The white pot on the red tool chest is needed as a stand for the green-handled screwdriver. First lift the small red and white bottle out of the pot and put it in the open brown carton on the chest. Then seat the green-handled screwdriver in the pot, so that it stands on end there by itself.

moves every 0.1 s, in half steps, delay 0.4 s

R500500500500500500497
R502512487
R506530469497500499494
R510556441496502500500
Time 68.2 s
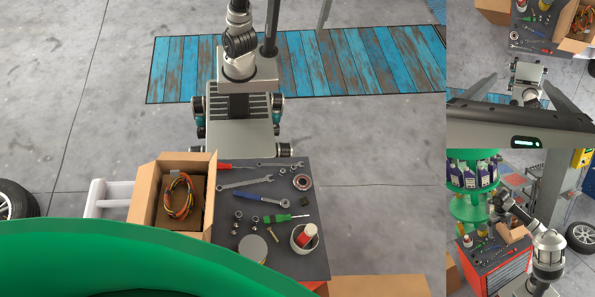C558 R544644434500600499400500498128e511618502

R515578418491502500495
R517594401489502501500
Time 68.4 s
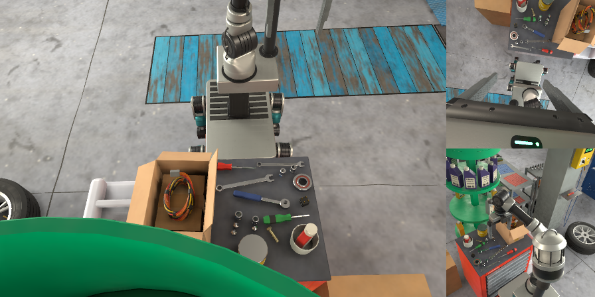C558 R544644434500600499400500498125e511618502

R518602391488502500495
R517604389488502500500
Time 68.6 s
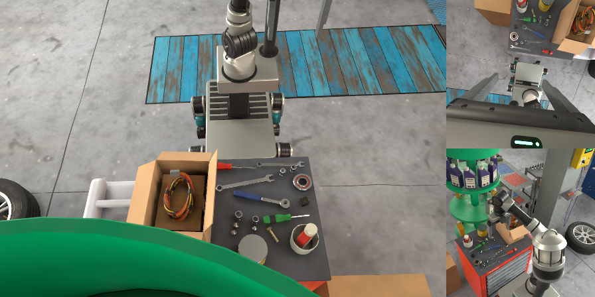C558 R544646432500600499400500498121e511618502

R518606386488504500495
R519606388488504500500
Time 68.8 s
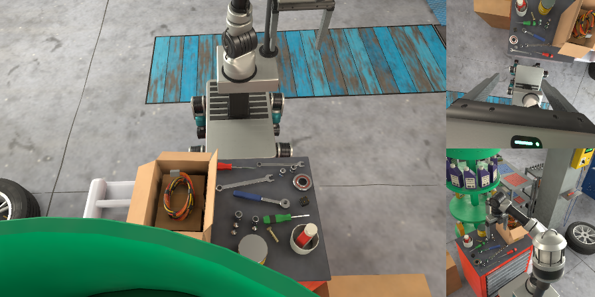C558 R545650428500600498400500498116e512619500

R519606388487504501496
R518606386487502501500
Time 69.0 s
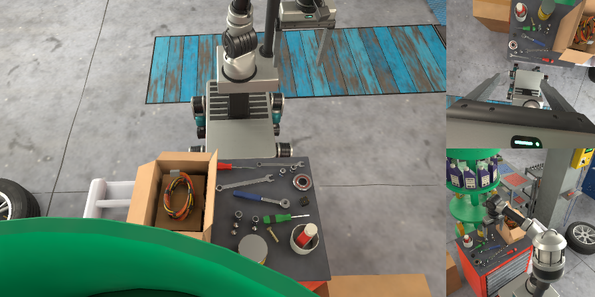C558 R547660417500600494400500499111e513619498

R520606385487502501495
R520606385487502501500
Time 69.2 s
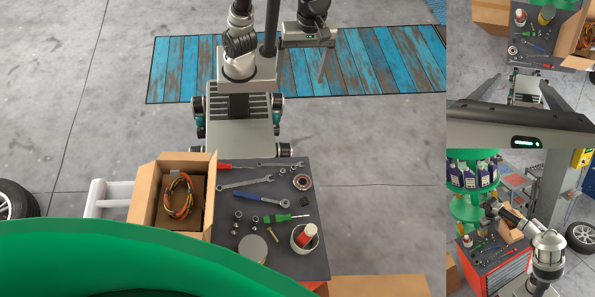C558 R548668408500600492400500500106e515620494

R521606387487502498495
R521606387487502498500
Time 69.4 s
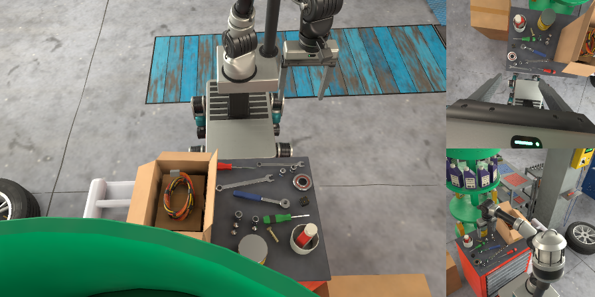C558 R550677400499599489400499501102e517621489

R518606386487502498496
R520606385487502501500
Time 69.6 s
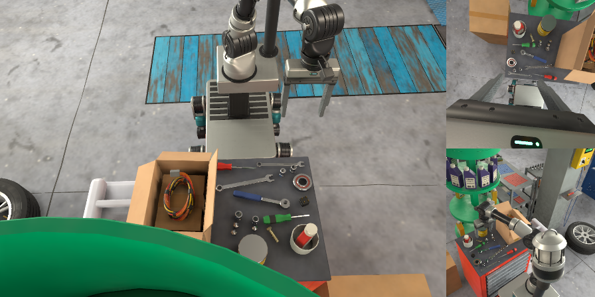C558 R551683393499599487400499501097e520622484

R520606385487502501495
R520604385487502501500
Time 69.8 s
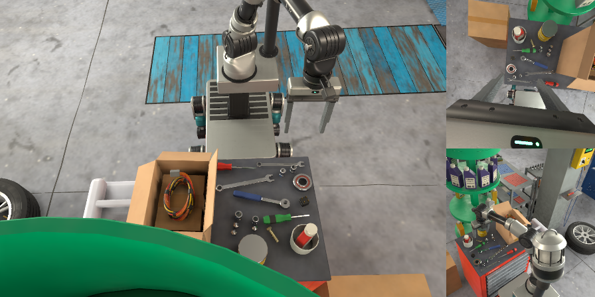C558 R553693382499599483400499502092e522624478

R520604385487504501495
R518606386487504501500
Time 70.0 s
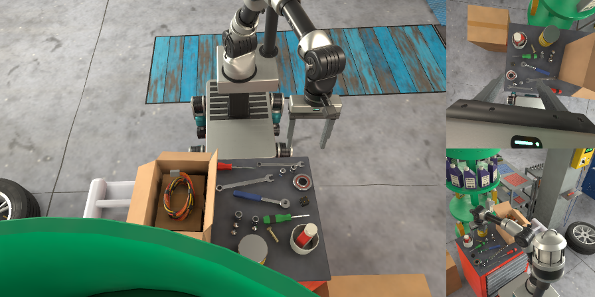C558 R554701374499598480400500502088e525627472

R520606385487504498496
R519606388487502498500
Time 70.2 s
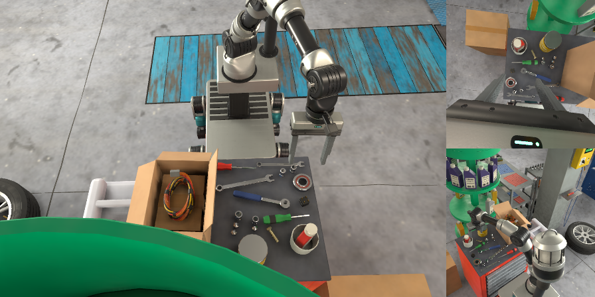C558 R556709365499597477400499503083e528631466

R519602388487502498500
R519592400488502500500
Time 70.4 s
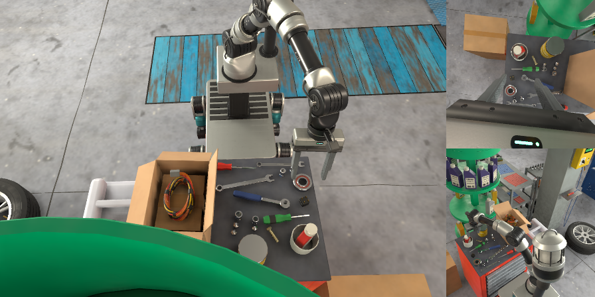C558 R557717356498597475400499504078e530636459

R515576418488502500500
R511552443
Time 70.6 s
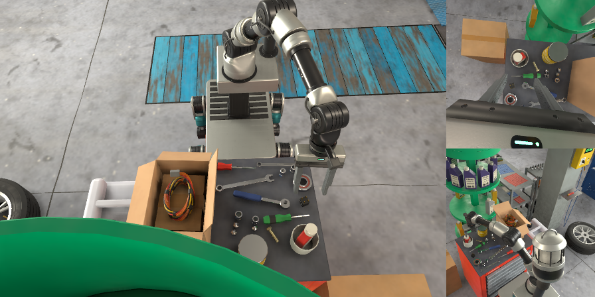C558 R559726347498596472400499505074e533642452

R507528468496500500497
R503510485497500499500
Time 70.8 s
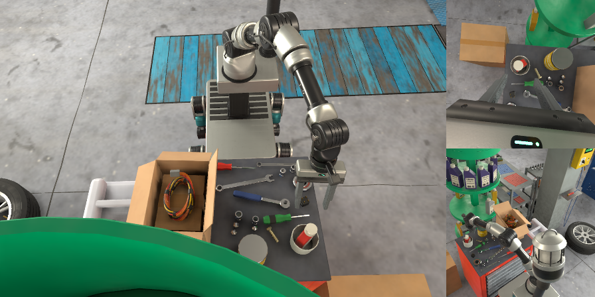C558 R560734339498595469400500505074e535649445

hold
hold
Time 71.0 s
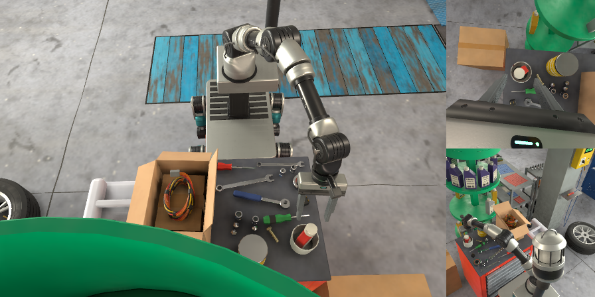C558 R562740333498594467400500506074e537657440

hold
hold
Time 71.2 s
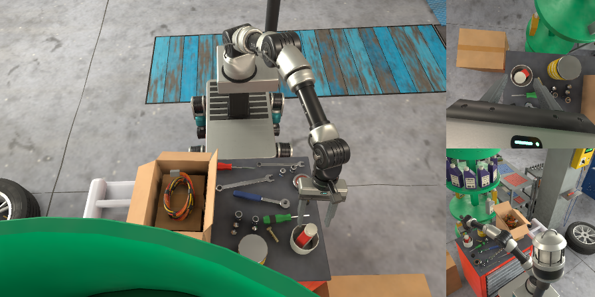C558 R562742330498594466400500506071e538660438

hold
R501516497500500500495
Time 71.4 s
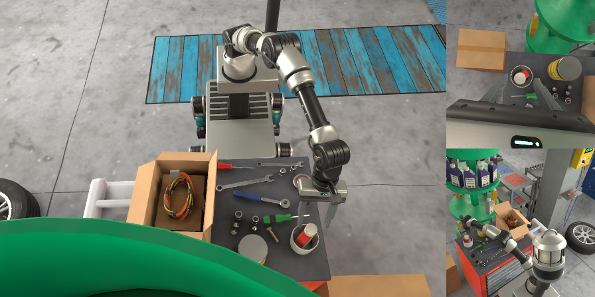C558 R562742330498594466400500506071e538661437

R502532495500500500488
R501552490
R501560490500500500497
R501556490
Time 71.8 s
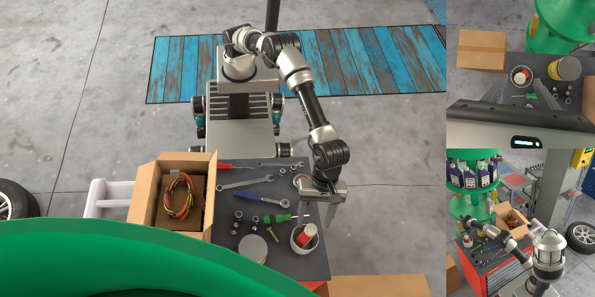C558 R562742330498594465400500506071e537661437

R501546493
R500532496
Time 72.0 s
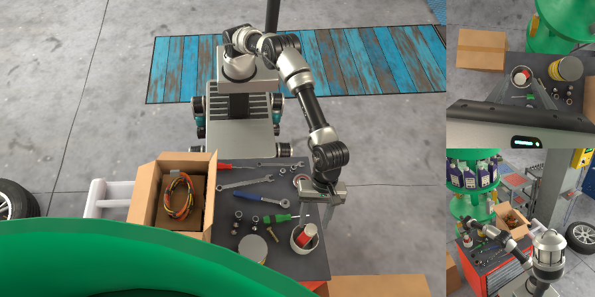C558 R562745329498594465400500506060e538662437

R500516496
hold
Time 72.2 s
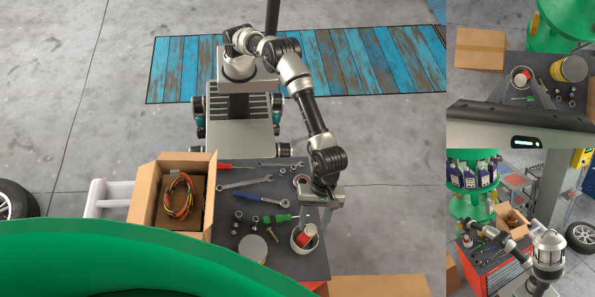C558 R562748329498594466400500506056e538664435

hold
hold
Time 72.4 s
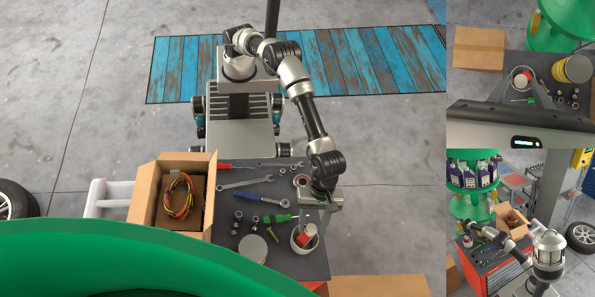C558 R562753328498594466400500506056e538666434

R500500500500500500460
R501500502500500500460
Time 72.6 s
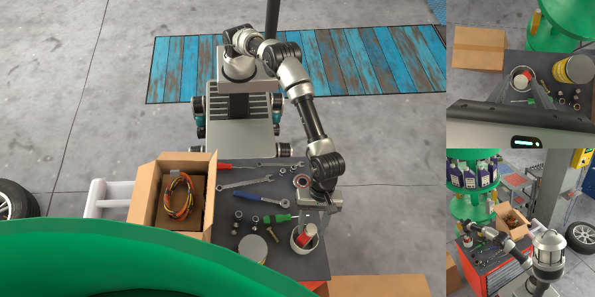C558 R562754328498594465400500506056e538667434

R501500502500500500460
R501500502500500500490
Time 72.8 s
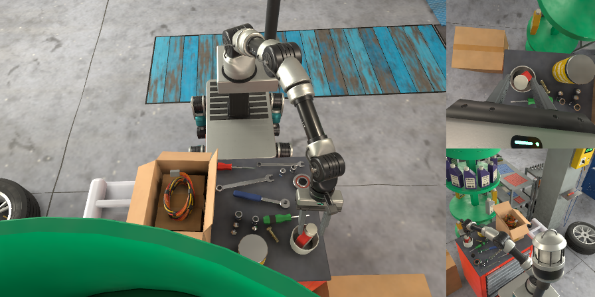C558 R562754328498594465400500506056e538667434

R500500500500500500490
R500500500500500500490
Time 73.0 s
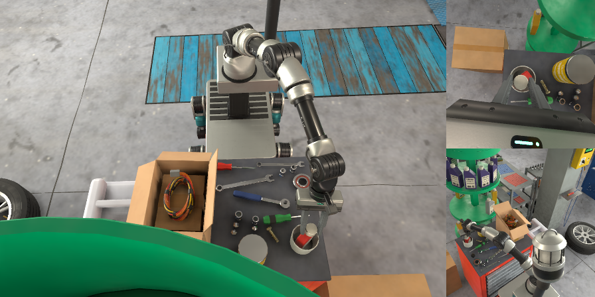C558 R562754328498594465400500506038e538667434

hold
hold
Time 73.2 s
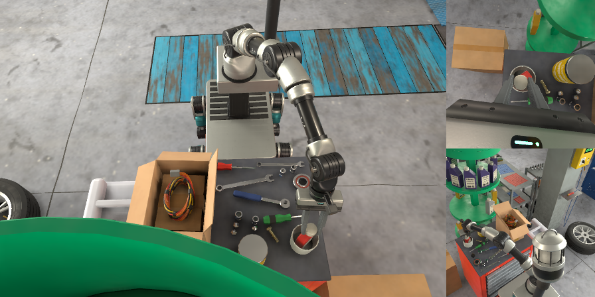C558 R562754328498594465400500506038e538667434

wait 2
R500472500
R500442500
R499398498
R496370500
R478356506500496500500
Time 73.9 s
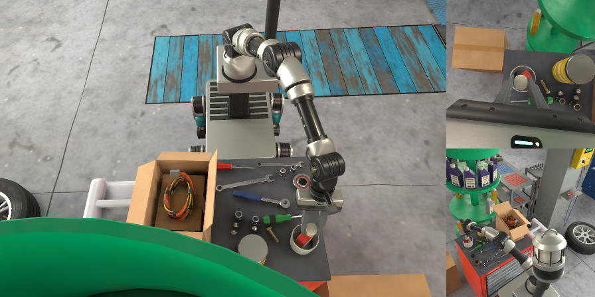C558 R562754328498594465400500506038e538667434

R457358513500490500500
R428370523500484500500
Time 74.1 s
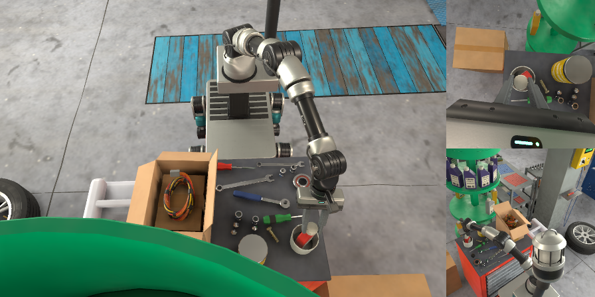C558 R562752328498594466400500506038e538666434

R407384530500480500500
R393394535500478500500
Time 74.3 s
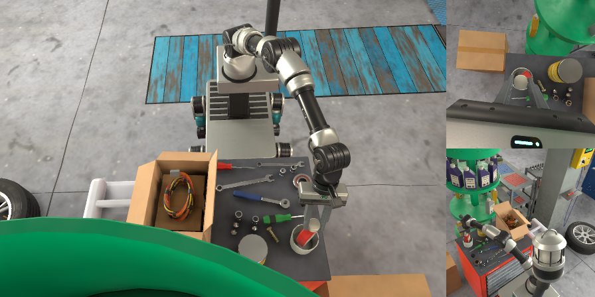C558 R562743328498594465400500506038e537664435

R387398536498478501500
R383400537500478500500
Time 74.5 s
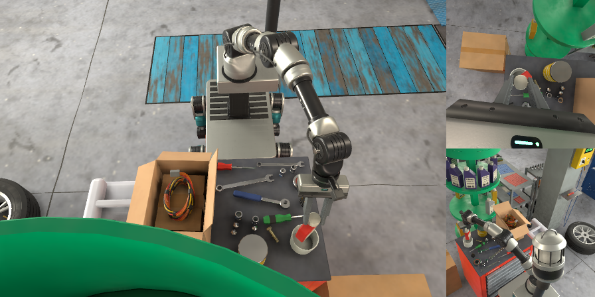C558 R559729329499594465400500504038e535660437

R385402536500478500500
R383402537500478500500
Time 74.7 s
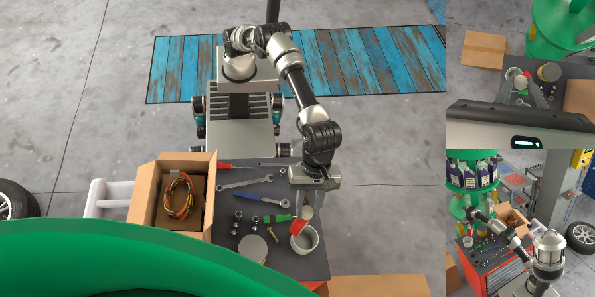C558 R551720331501594465400500498038e531654440

R385402536500478500500
R384400538500478500500
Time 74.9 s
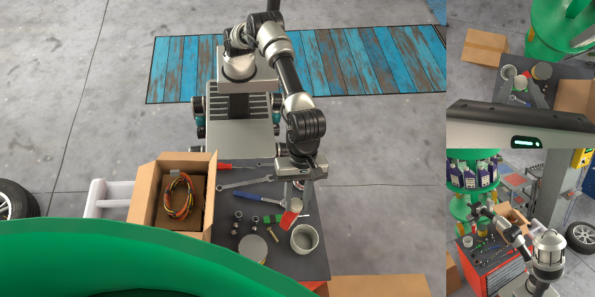C558 R543712334503594465400500492038e525647444

R383402537500476500500
R385402536500476500500
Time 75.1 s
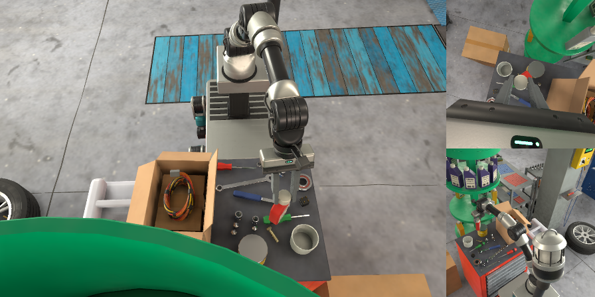C558 R533705336505594465401500486038e519643447

R383404537498476501500
R378412537498476501500
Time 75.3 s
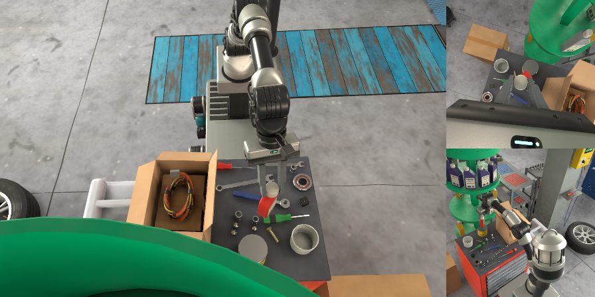C558 R524697339507594466402500480038e514639450

R372424538498476501500
R363452534500474500500
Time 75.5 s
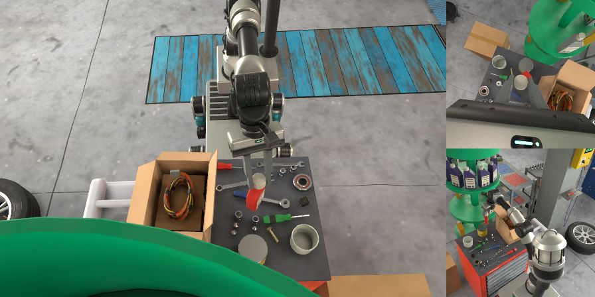C558 R515689342509594466403500474038e509637453

R358482530500474500500
R358518525500476500500
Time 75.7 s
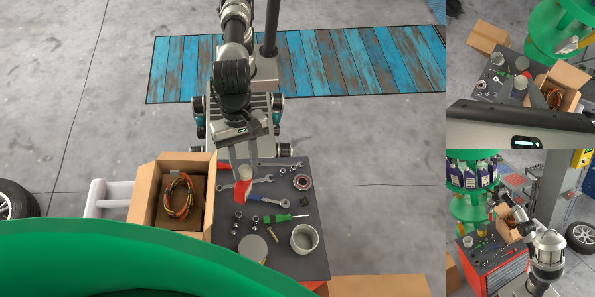C558 R506682345512594467405500468038e505637454

R361548522500478500500
R367570518501480502500
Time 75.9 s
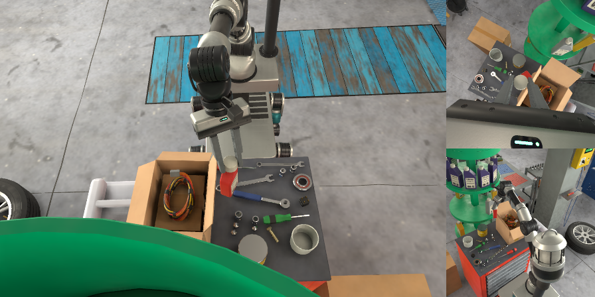C558 R496676348514593467408500462038e500637454

R379582514501482502500
R398576510501484502500
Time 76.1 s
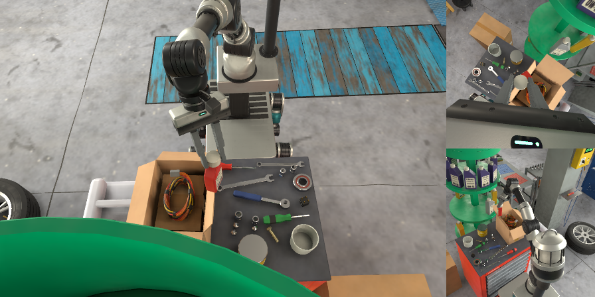C558 R485675350516593468411500455038e495638453

R422562508501488502500
R450538505
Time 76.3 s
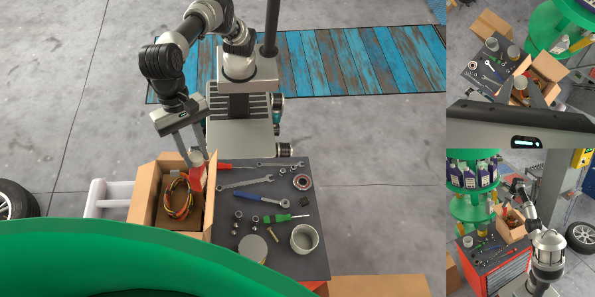C558 R474678352518593469414500450038e489640453

hold
R492506502
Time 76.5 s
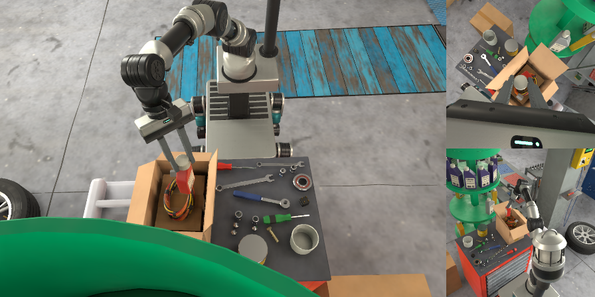C558 R465685353519594471416500445038e484642452

hold
hold
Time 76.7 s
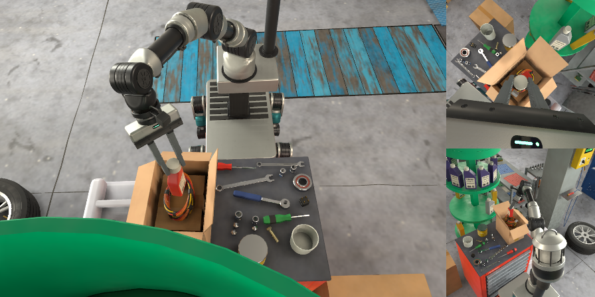C558 R459690353520594472418500442038e480644451

hold
R500520500
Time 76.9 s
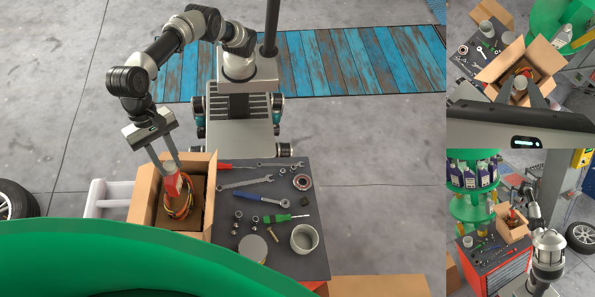C558 R457691353520594472419500442038e479645451

R500544500
R498578501
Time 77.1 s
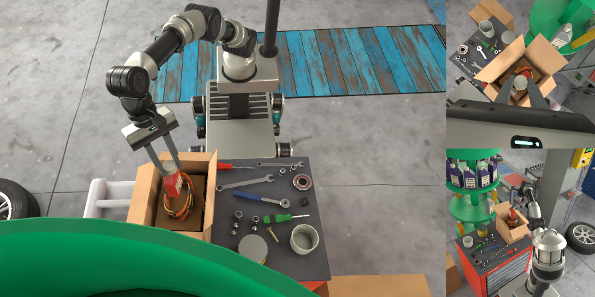C558 R457691353520594472419500442038e479645451

R498600501
R498606501
R498596501e504496502
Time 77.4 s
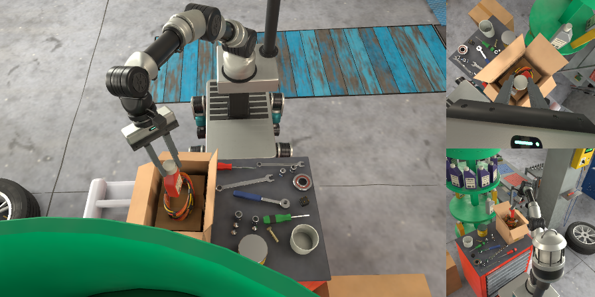C558 R457691353520594472419500442038e479645451

R498572501e503500498
R499550503
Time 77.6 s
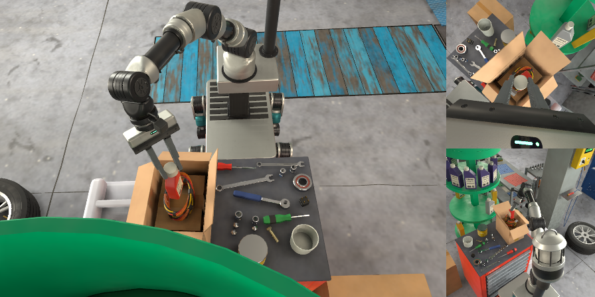C558 R457697353520594472419500442038e479644452

R499534503
R501522502
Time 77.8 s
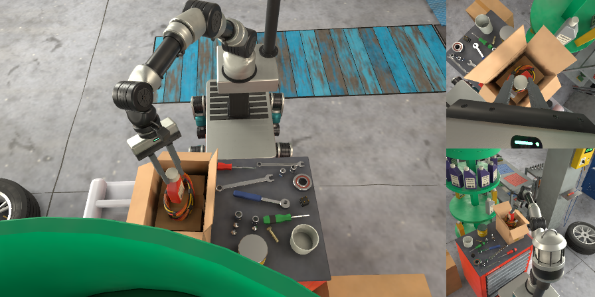C558 R457705353520594472419500442038e479643453

R500514500
hold
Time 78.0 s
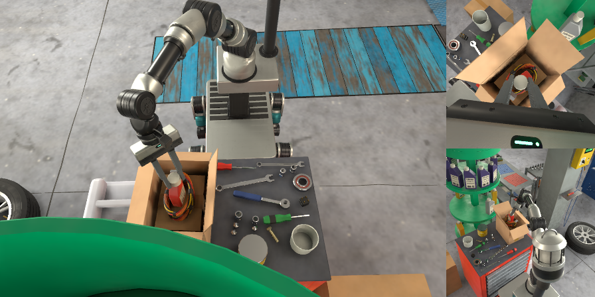C558 R457712353520594472419500442038e479643453

hold
hold
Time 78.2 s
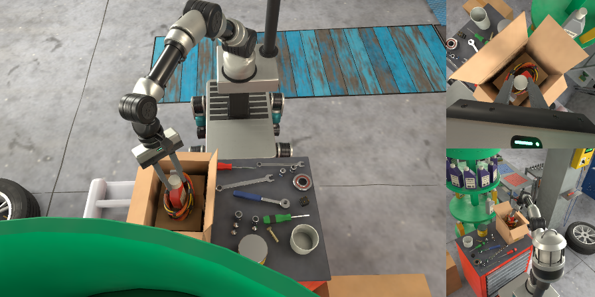C558 R457715353520594472419500442038e479643453

R500502500500500500519
hold
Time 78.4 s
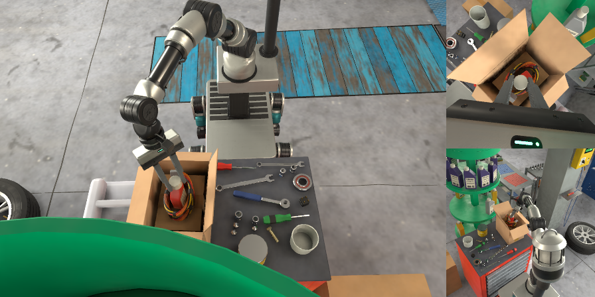C558 R457717353520594472419500442038e479643453

hold
hold
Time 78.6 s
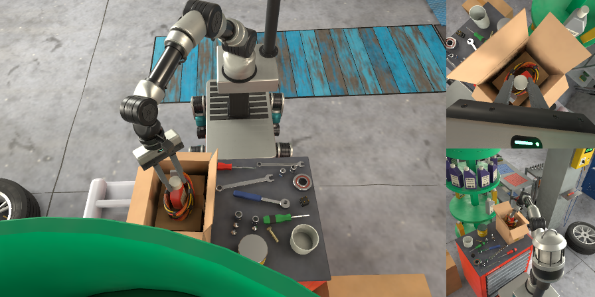C558 R457717353520594472419500442038e479643453

hold
hold
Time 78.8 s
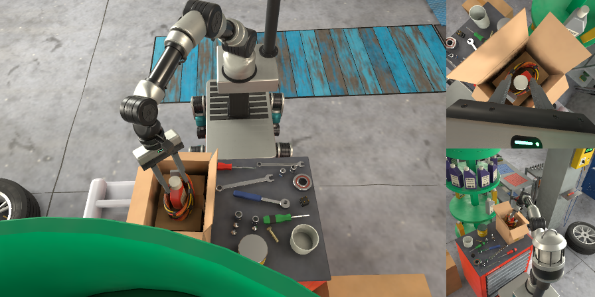C558 R457717353520594472419500442057e479643453

R500476500501494502500
R505450502504488507500
R531428501505478513500
R565420502507472517497
R599430501508468518500
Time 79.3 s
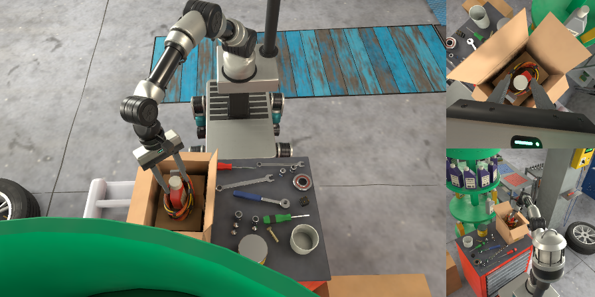C558 R457717353520594472419500442057e479643453

R621444503508468518500
R634464502509468520500
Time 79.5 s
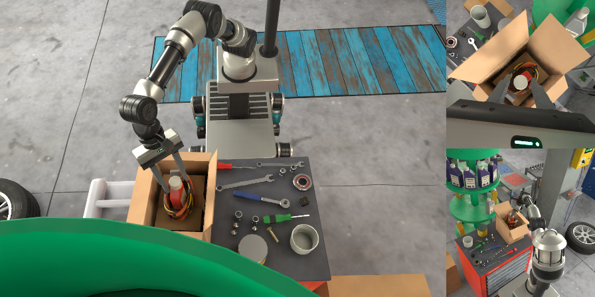C558 R457715353520594473420499440057e479643453

R639480502509468520500
R640502499509466520500
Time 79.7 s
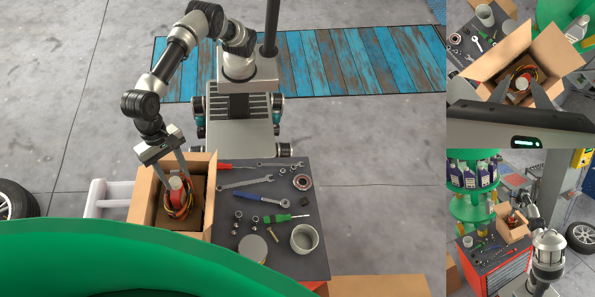C558 R460709354518595475424497435054e482643452

R637526498511466519497
R629550496509466520500
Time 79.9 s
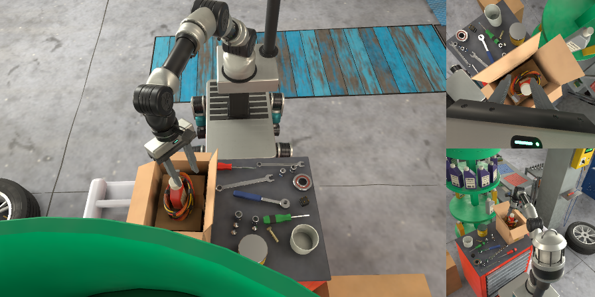C558 R469703354515597479431495428054e486641452

R621572494509466520500
R611588492508468518500
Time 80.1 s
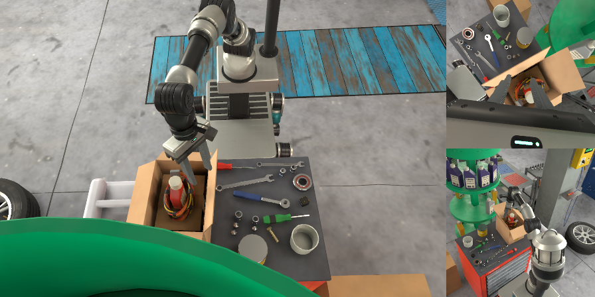C558 R480701354511598482437493422054e492640452

R604600494508468518500
R599604492508470518500
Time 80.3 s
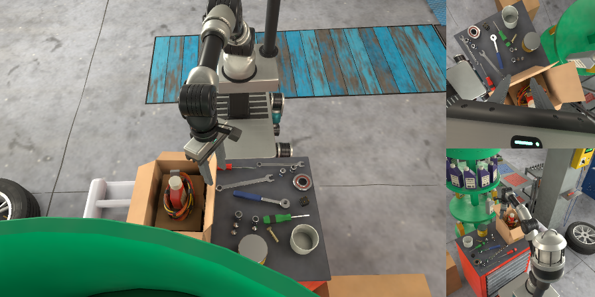C558 R490702354507599486445492417053e497640451

R597608493508470518500
R595610492507470517500
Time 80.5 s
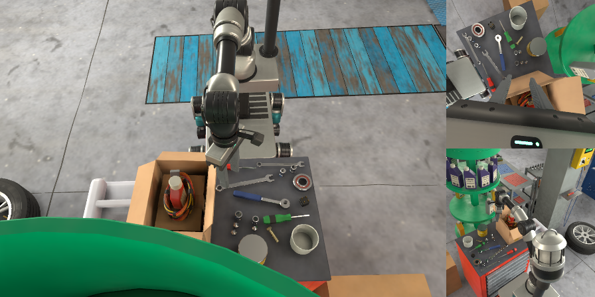C558 R500707353503599488453491412051e502640449

R592612492507470517497
R590614493507470517500
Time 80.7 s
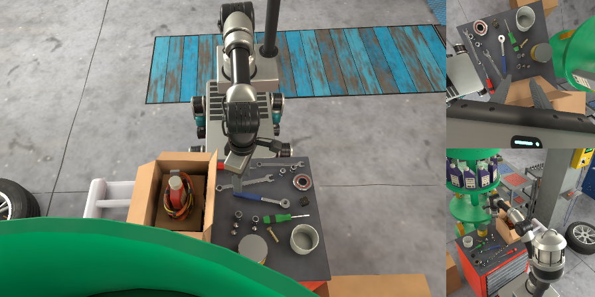C558 R508714353499600491461491408051e506642447

R588614489508470518500
R586616490508470518500
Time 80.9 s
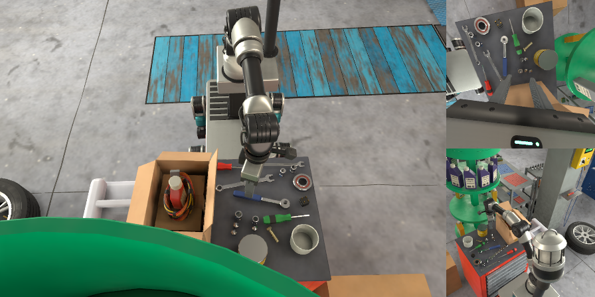C558 R516722352494600493470492405051e510645444

R584618489508470518500
R579620490507470517500
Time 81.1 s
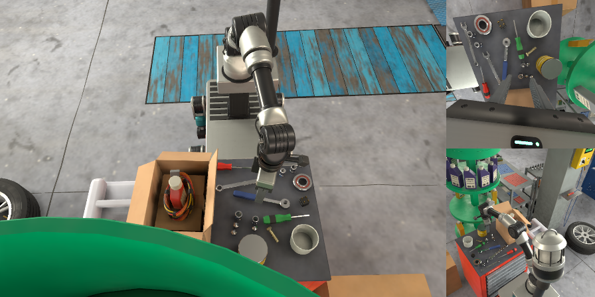C558 R523731352490599495478493403048e515648441

R572616489507470517500
R560598491505474513500
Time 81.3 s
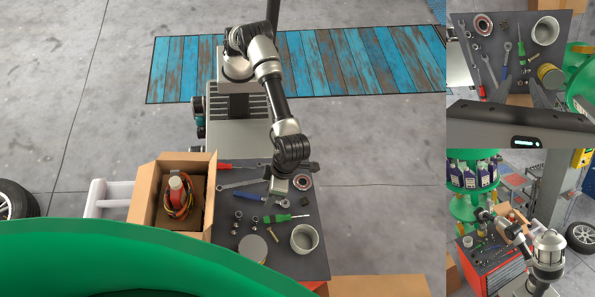C558 R530740351486599496486494401048e520653438

R547576494504480511500
R528546496
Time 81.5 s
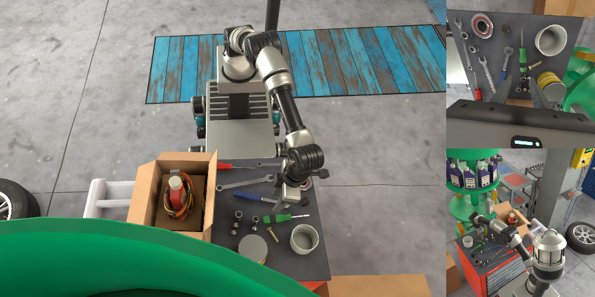C558 R537749350481598497494496400048e525660434

R515524498
hold
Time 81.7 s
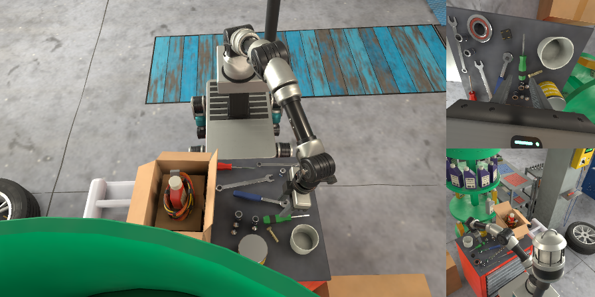C558 R543758349477597498502498400048e530667431

R502502499
hold
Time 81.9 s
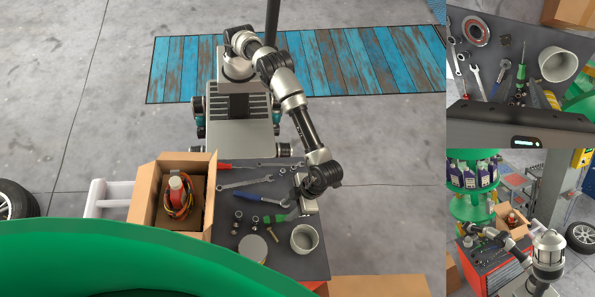C558 R547765349474596498509500400048e534673429

hold
R497522499500500500497
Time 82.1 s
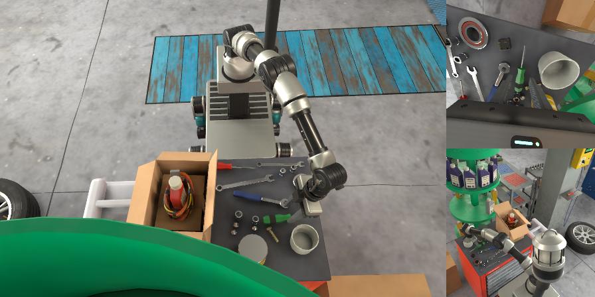C558 R548768348472596497511501401048e536676429

R494542501
R492560502
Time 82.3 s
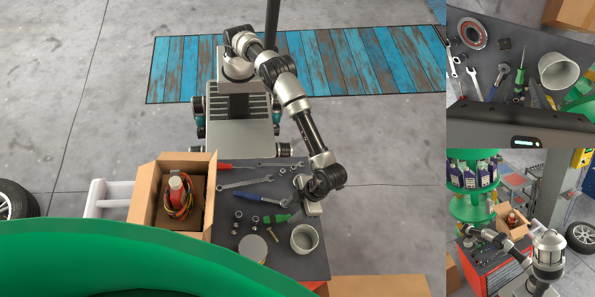C558 R549768348472596497511500401048e536676429

R491562500500498500497
R491554500
R493544499
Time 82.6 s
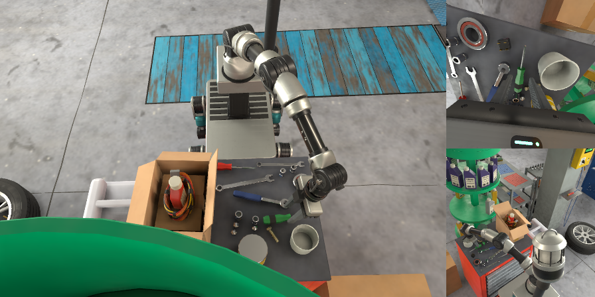C558 R549769348473596497511500401044e536676429

R496528500
R498516501
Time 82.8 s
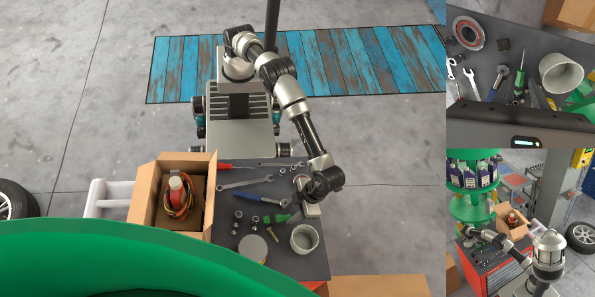C558 R548773348472596497511500401045e536678428

hold
hold
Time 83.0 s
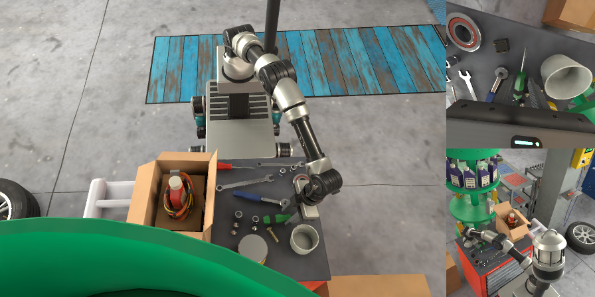C558 R547778348472596497512500401042e536680427

hold
hold
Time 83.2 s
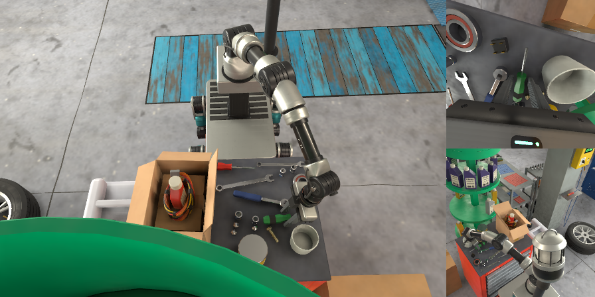C558 R547781348472596497512500401042e536681427

R500500500500500500460
hold
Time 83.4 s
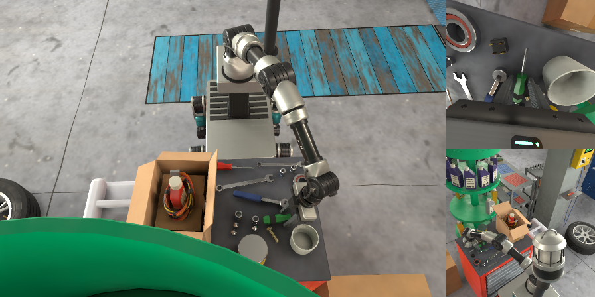C558 R547781348472596497512500401042e536681427

hold
hold
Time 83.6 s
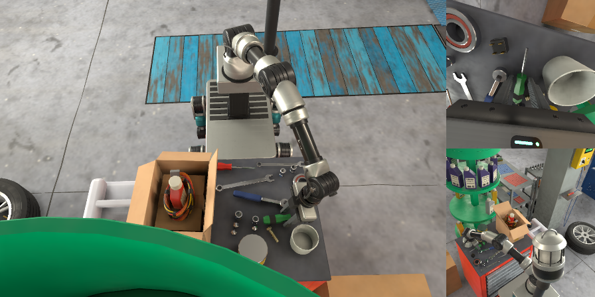C558 R547781349472596497512500401042e536681427

hold
hold
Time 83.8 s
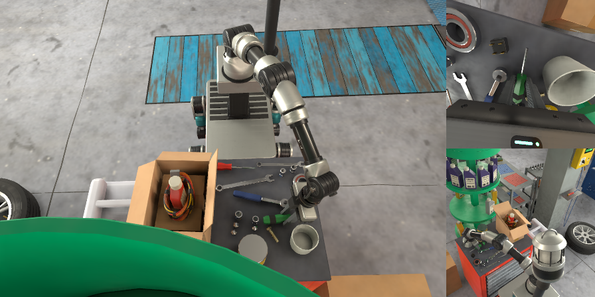C558 R547781348472596497512500401027e536681427

R503482498497504495500
R507464496494508490500
R512448493488514479500
R516446491485518469500
R522448490481522462500
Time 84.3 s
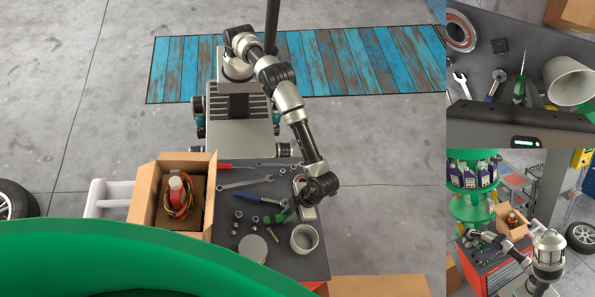C558 R547781349472596497512500401026e536681427

R524448489481526458500
R525448488480526456500
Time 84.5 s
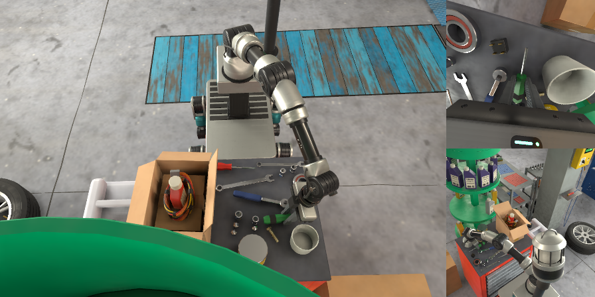C558 R547780348474597496511499401026e535679427

R524448486480526456500
R522446485478526457500
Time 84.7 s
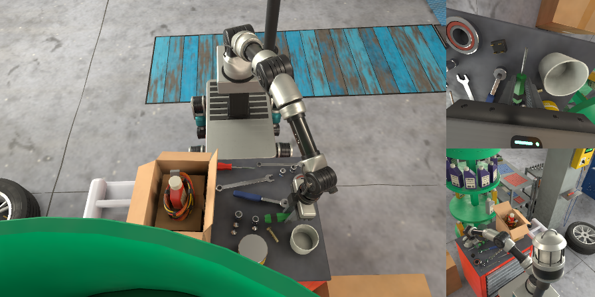C558 R548775348481598493506495400026e532674428

R522446485478526457500
R522444485478526457500
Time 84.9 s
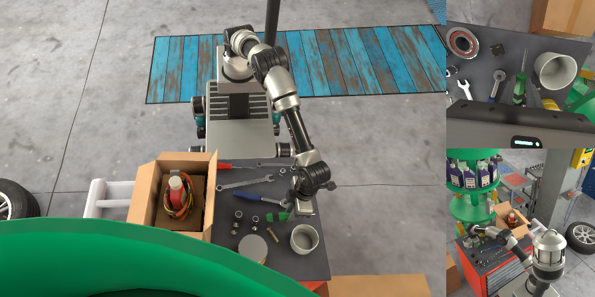C558 R550772347491599489499489401026e528667430

R522444485478526457500
R523442484480526456500
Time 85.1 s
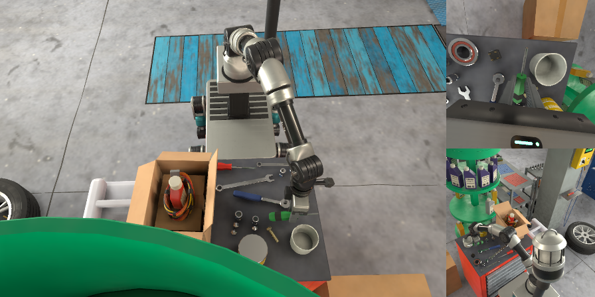C558 R552768346501599484490484402026e524662433

R521444484480526456500
R519446480478526457500
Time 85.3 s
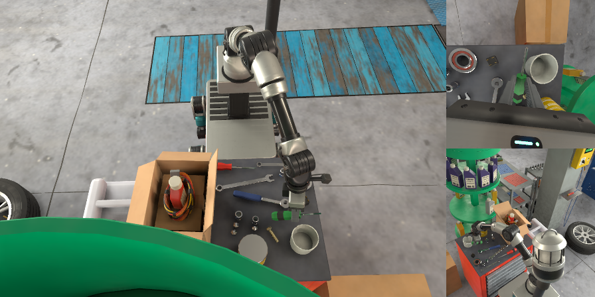C558 R554764345511597478481480404026e519656435

R518450478478526457500
R517454477478526457500
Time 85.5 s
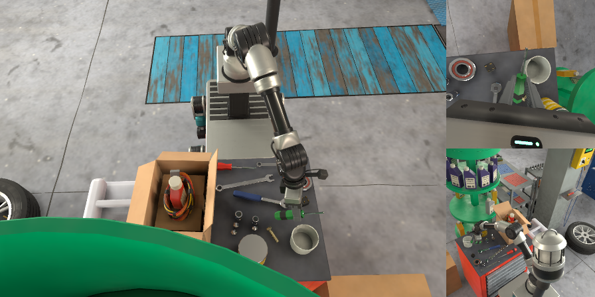C558 R556759344520593471472477407026e515652438

R513458474480526456500
R510464473480526456500
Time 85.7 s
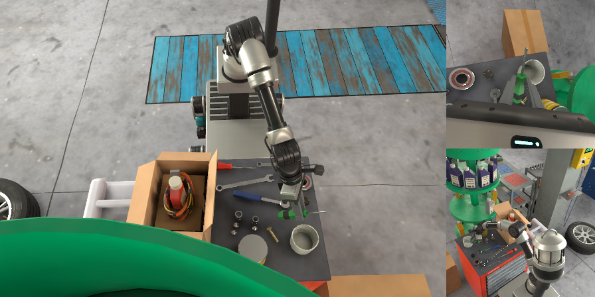C558 R558755342529589464463476410026e510649440

R508468470478526457500
R507474468478526457500
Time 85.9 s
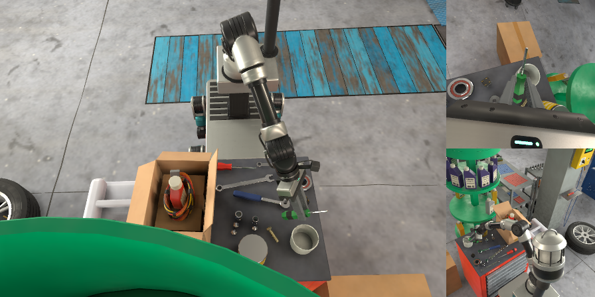C558 R559751341536583457454475415026e505647442

R506478467478526457500
R504482466478526457500
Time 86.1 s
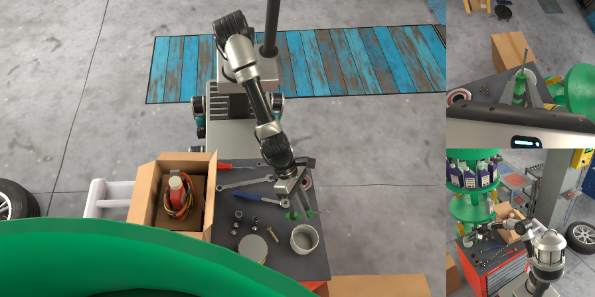C558 R560748339542576450445477420026e500647443

R503486464478526457500
R500490463478526457500
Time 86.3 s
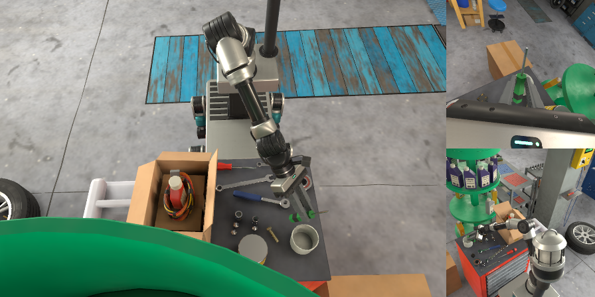C558 R561745337546568443437479425026e492649442

R496494461479526459500
R496498465482522464500e430636473
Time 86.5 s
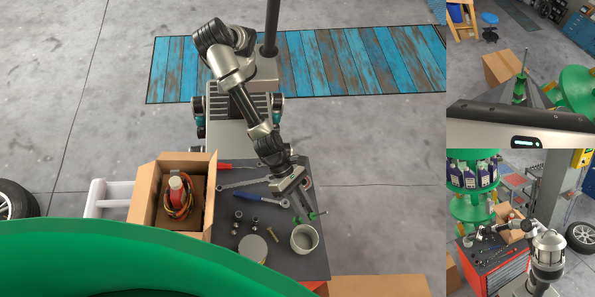C558 R562743334549559436430483431026e485654440

R496500472484516472500e448616481
R497502483489510481500
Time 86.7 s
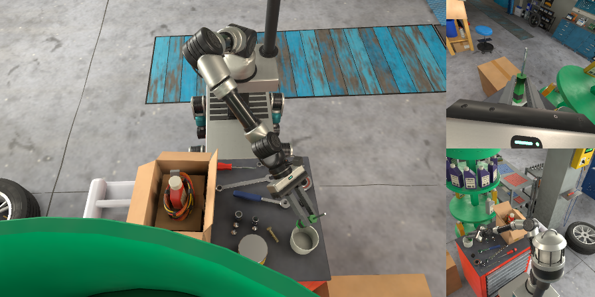C558 R562742332550550429424487437026e477661438

R498500492
hold
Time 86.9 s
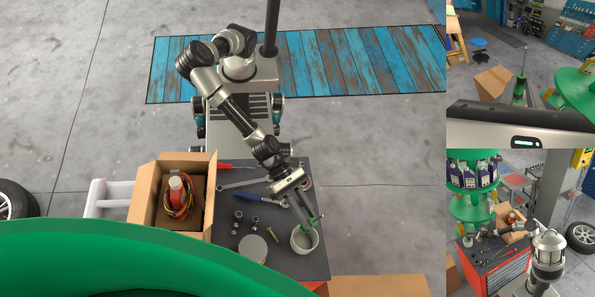C558 R562742328550540423418493443026e470671436

hold
hold
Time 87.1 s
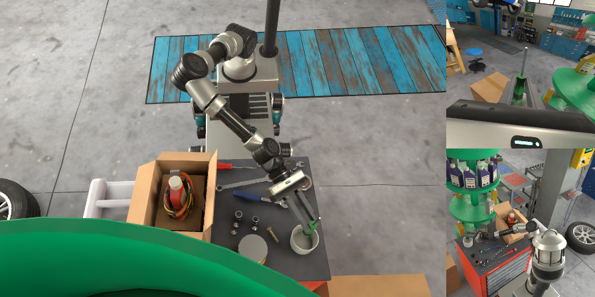C558 R561742326549532419415498448026e465680434

R500526500
R500552500
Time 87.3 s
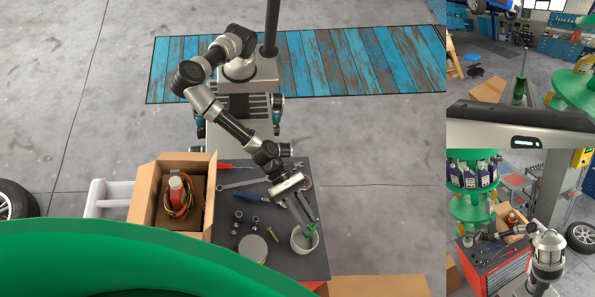C558 R561742325549529417414499449026e463685433

R500584500
R500596500
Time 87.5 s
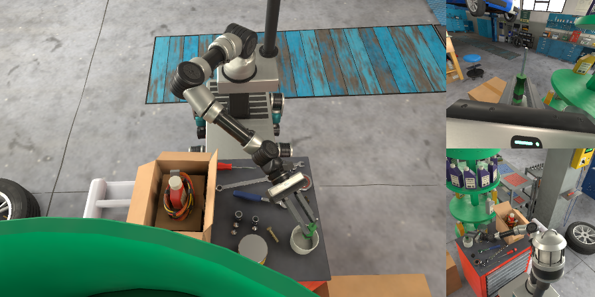C558 R561742325548528417414500450026e463686433

R501586502
R501566502
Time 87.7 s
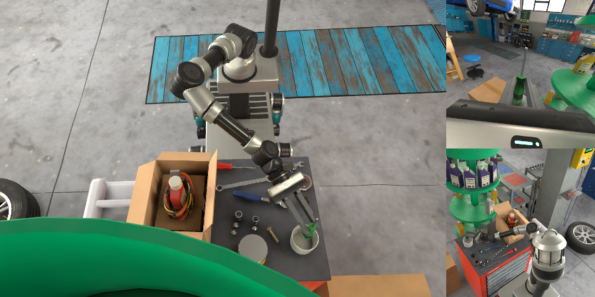C558 R561742325549528417414500450026e463686433

R501546502e496544498
R501532502e497530499
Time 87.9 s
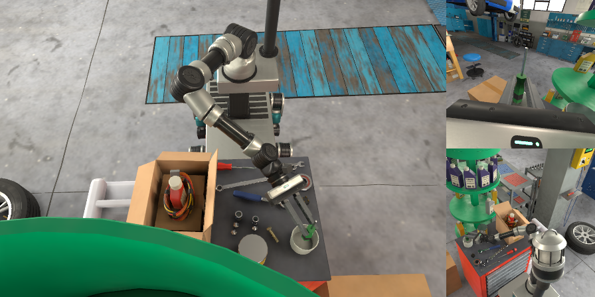C558 R561748325549528417414500450026e463691432

Re501522497
hold
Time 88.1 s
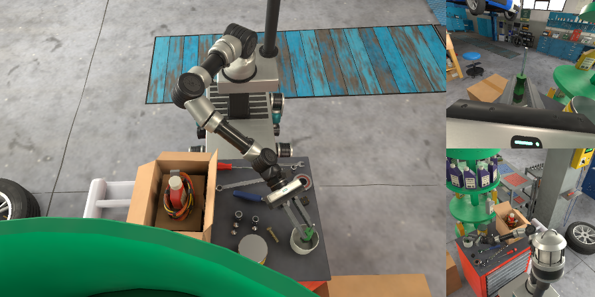C558 R561755325549528417414500450026e463698431

hold
R499504498
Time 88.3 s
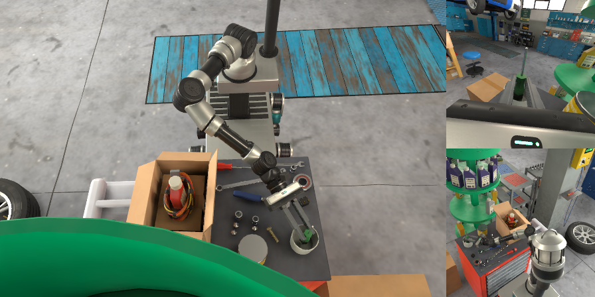C558 R561759325549528417414500450026e463702430

hold
hold
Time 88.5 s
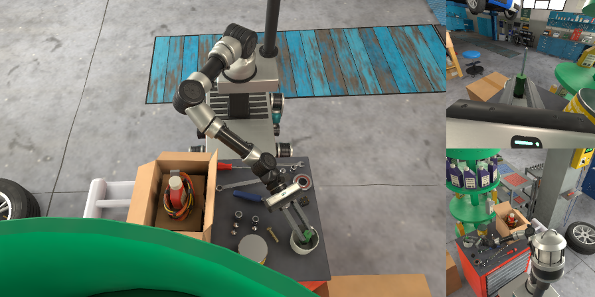C558 R561761325549527417414500449026e462704430

R500504500500500500520
hold
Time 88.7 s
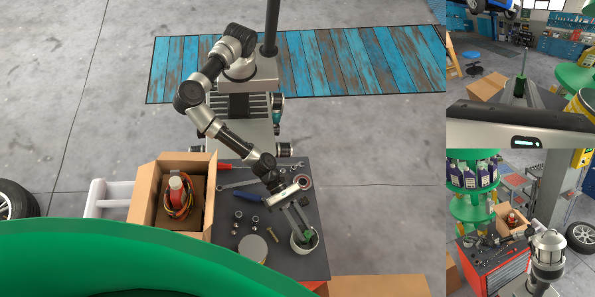C558 R561761325548527417414500450026e462704430

hold
hold
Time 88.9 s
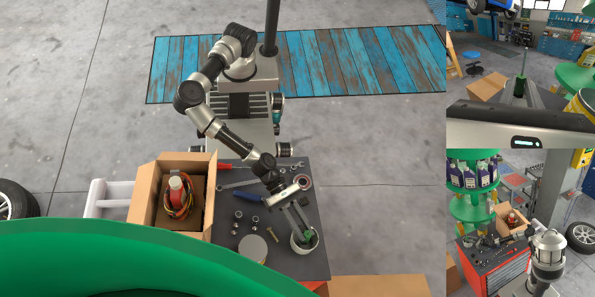C558 R561761325549527417414500449026e462704430

R498498504
R489486518
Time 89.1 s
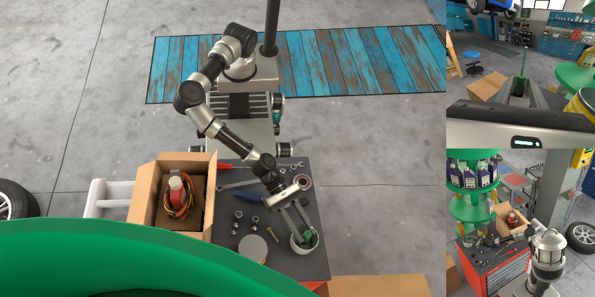C558 R561762325549527417414500450046e462704430

R479468532501500502509
R469440550
R464416562500500500514e454416545
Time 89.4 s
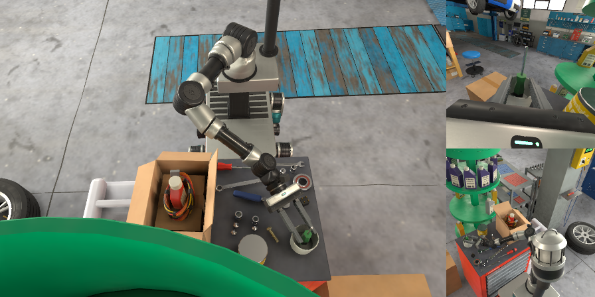C558 R561762325549527417414500450046e462705430

R461398566e454404553
R466392561500500500507e462396558
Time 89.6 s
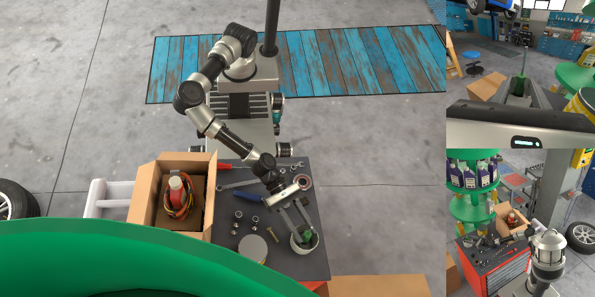C558 R561762326549527417414500449046e462704431

R473402550e474406552
R481424536
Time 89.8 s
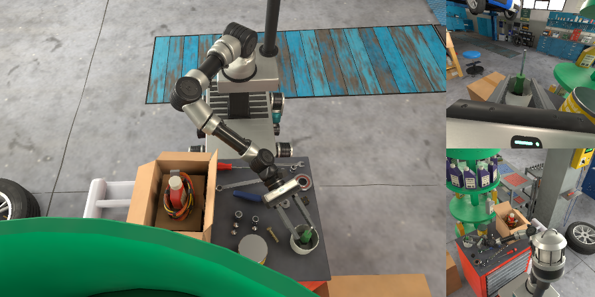C558 R559758329548528417414500450055e459700433

R490452522
hold
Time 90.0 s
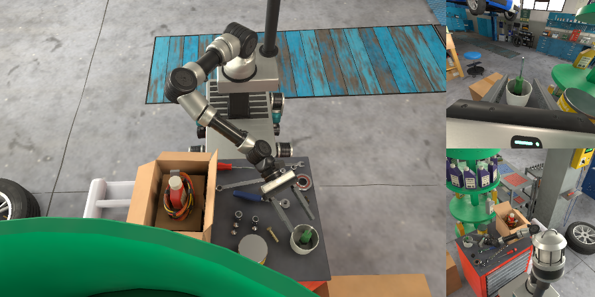C558 R556751334548527417413500450069e455693436

R498490504
hold
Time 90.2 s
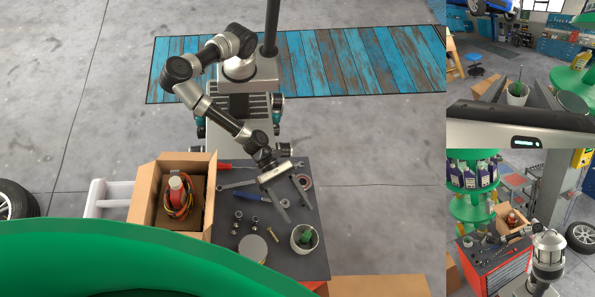C558 R553742338548528417413500450077e453684441

hold
hold
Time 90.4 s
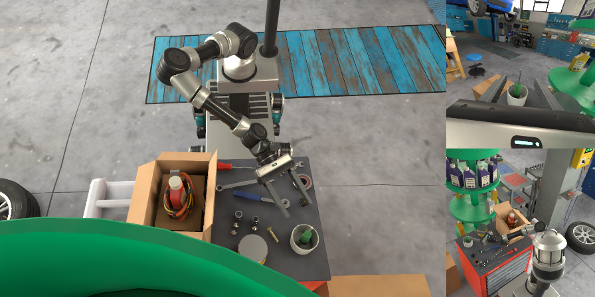C558 R552737341548528417414500450077e452679444

hold
hold
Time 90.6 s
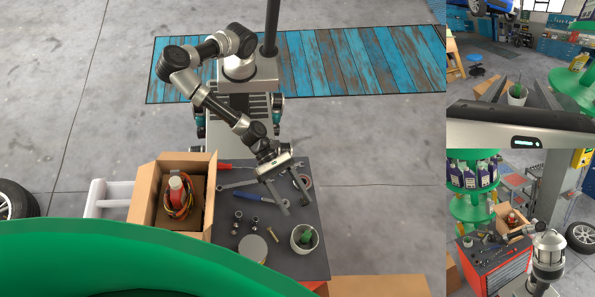C558 R552736341548528417414500450077e452678444

hold
hold
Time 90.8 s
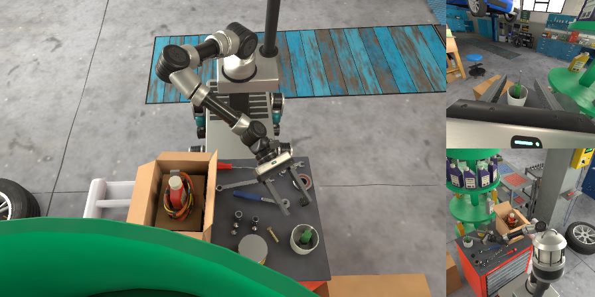C558 R552736341548528417414500450077e452678444

hold
hold
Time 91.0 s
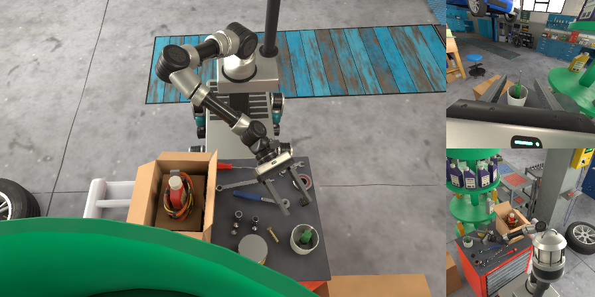C558 R552736341548528417414500450077e452678444

hold
hold
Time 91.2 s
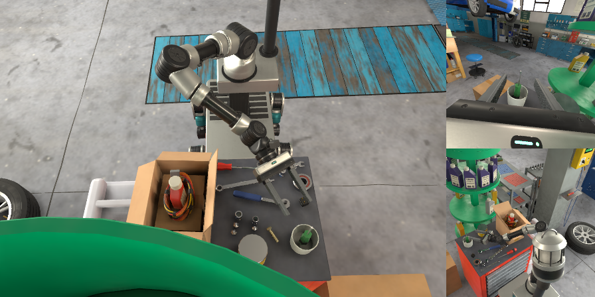C558 R552736341548528417414500450077e452678444

hold
hold
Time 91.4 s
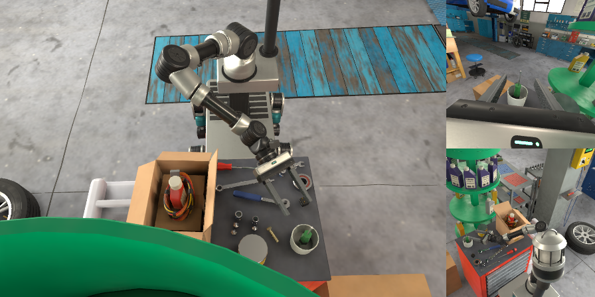C558 R552736341548528417414500450077e452678444

done
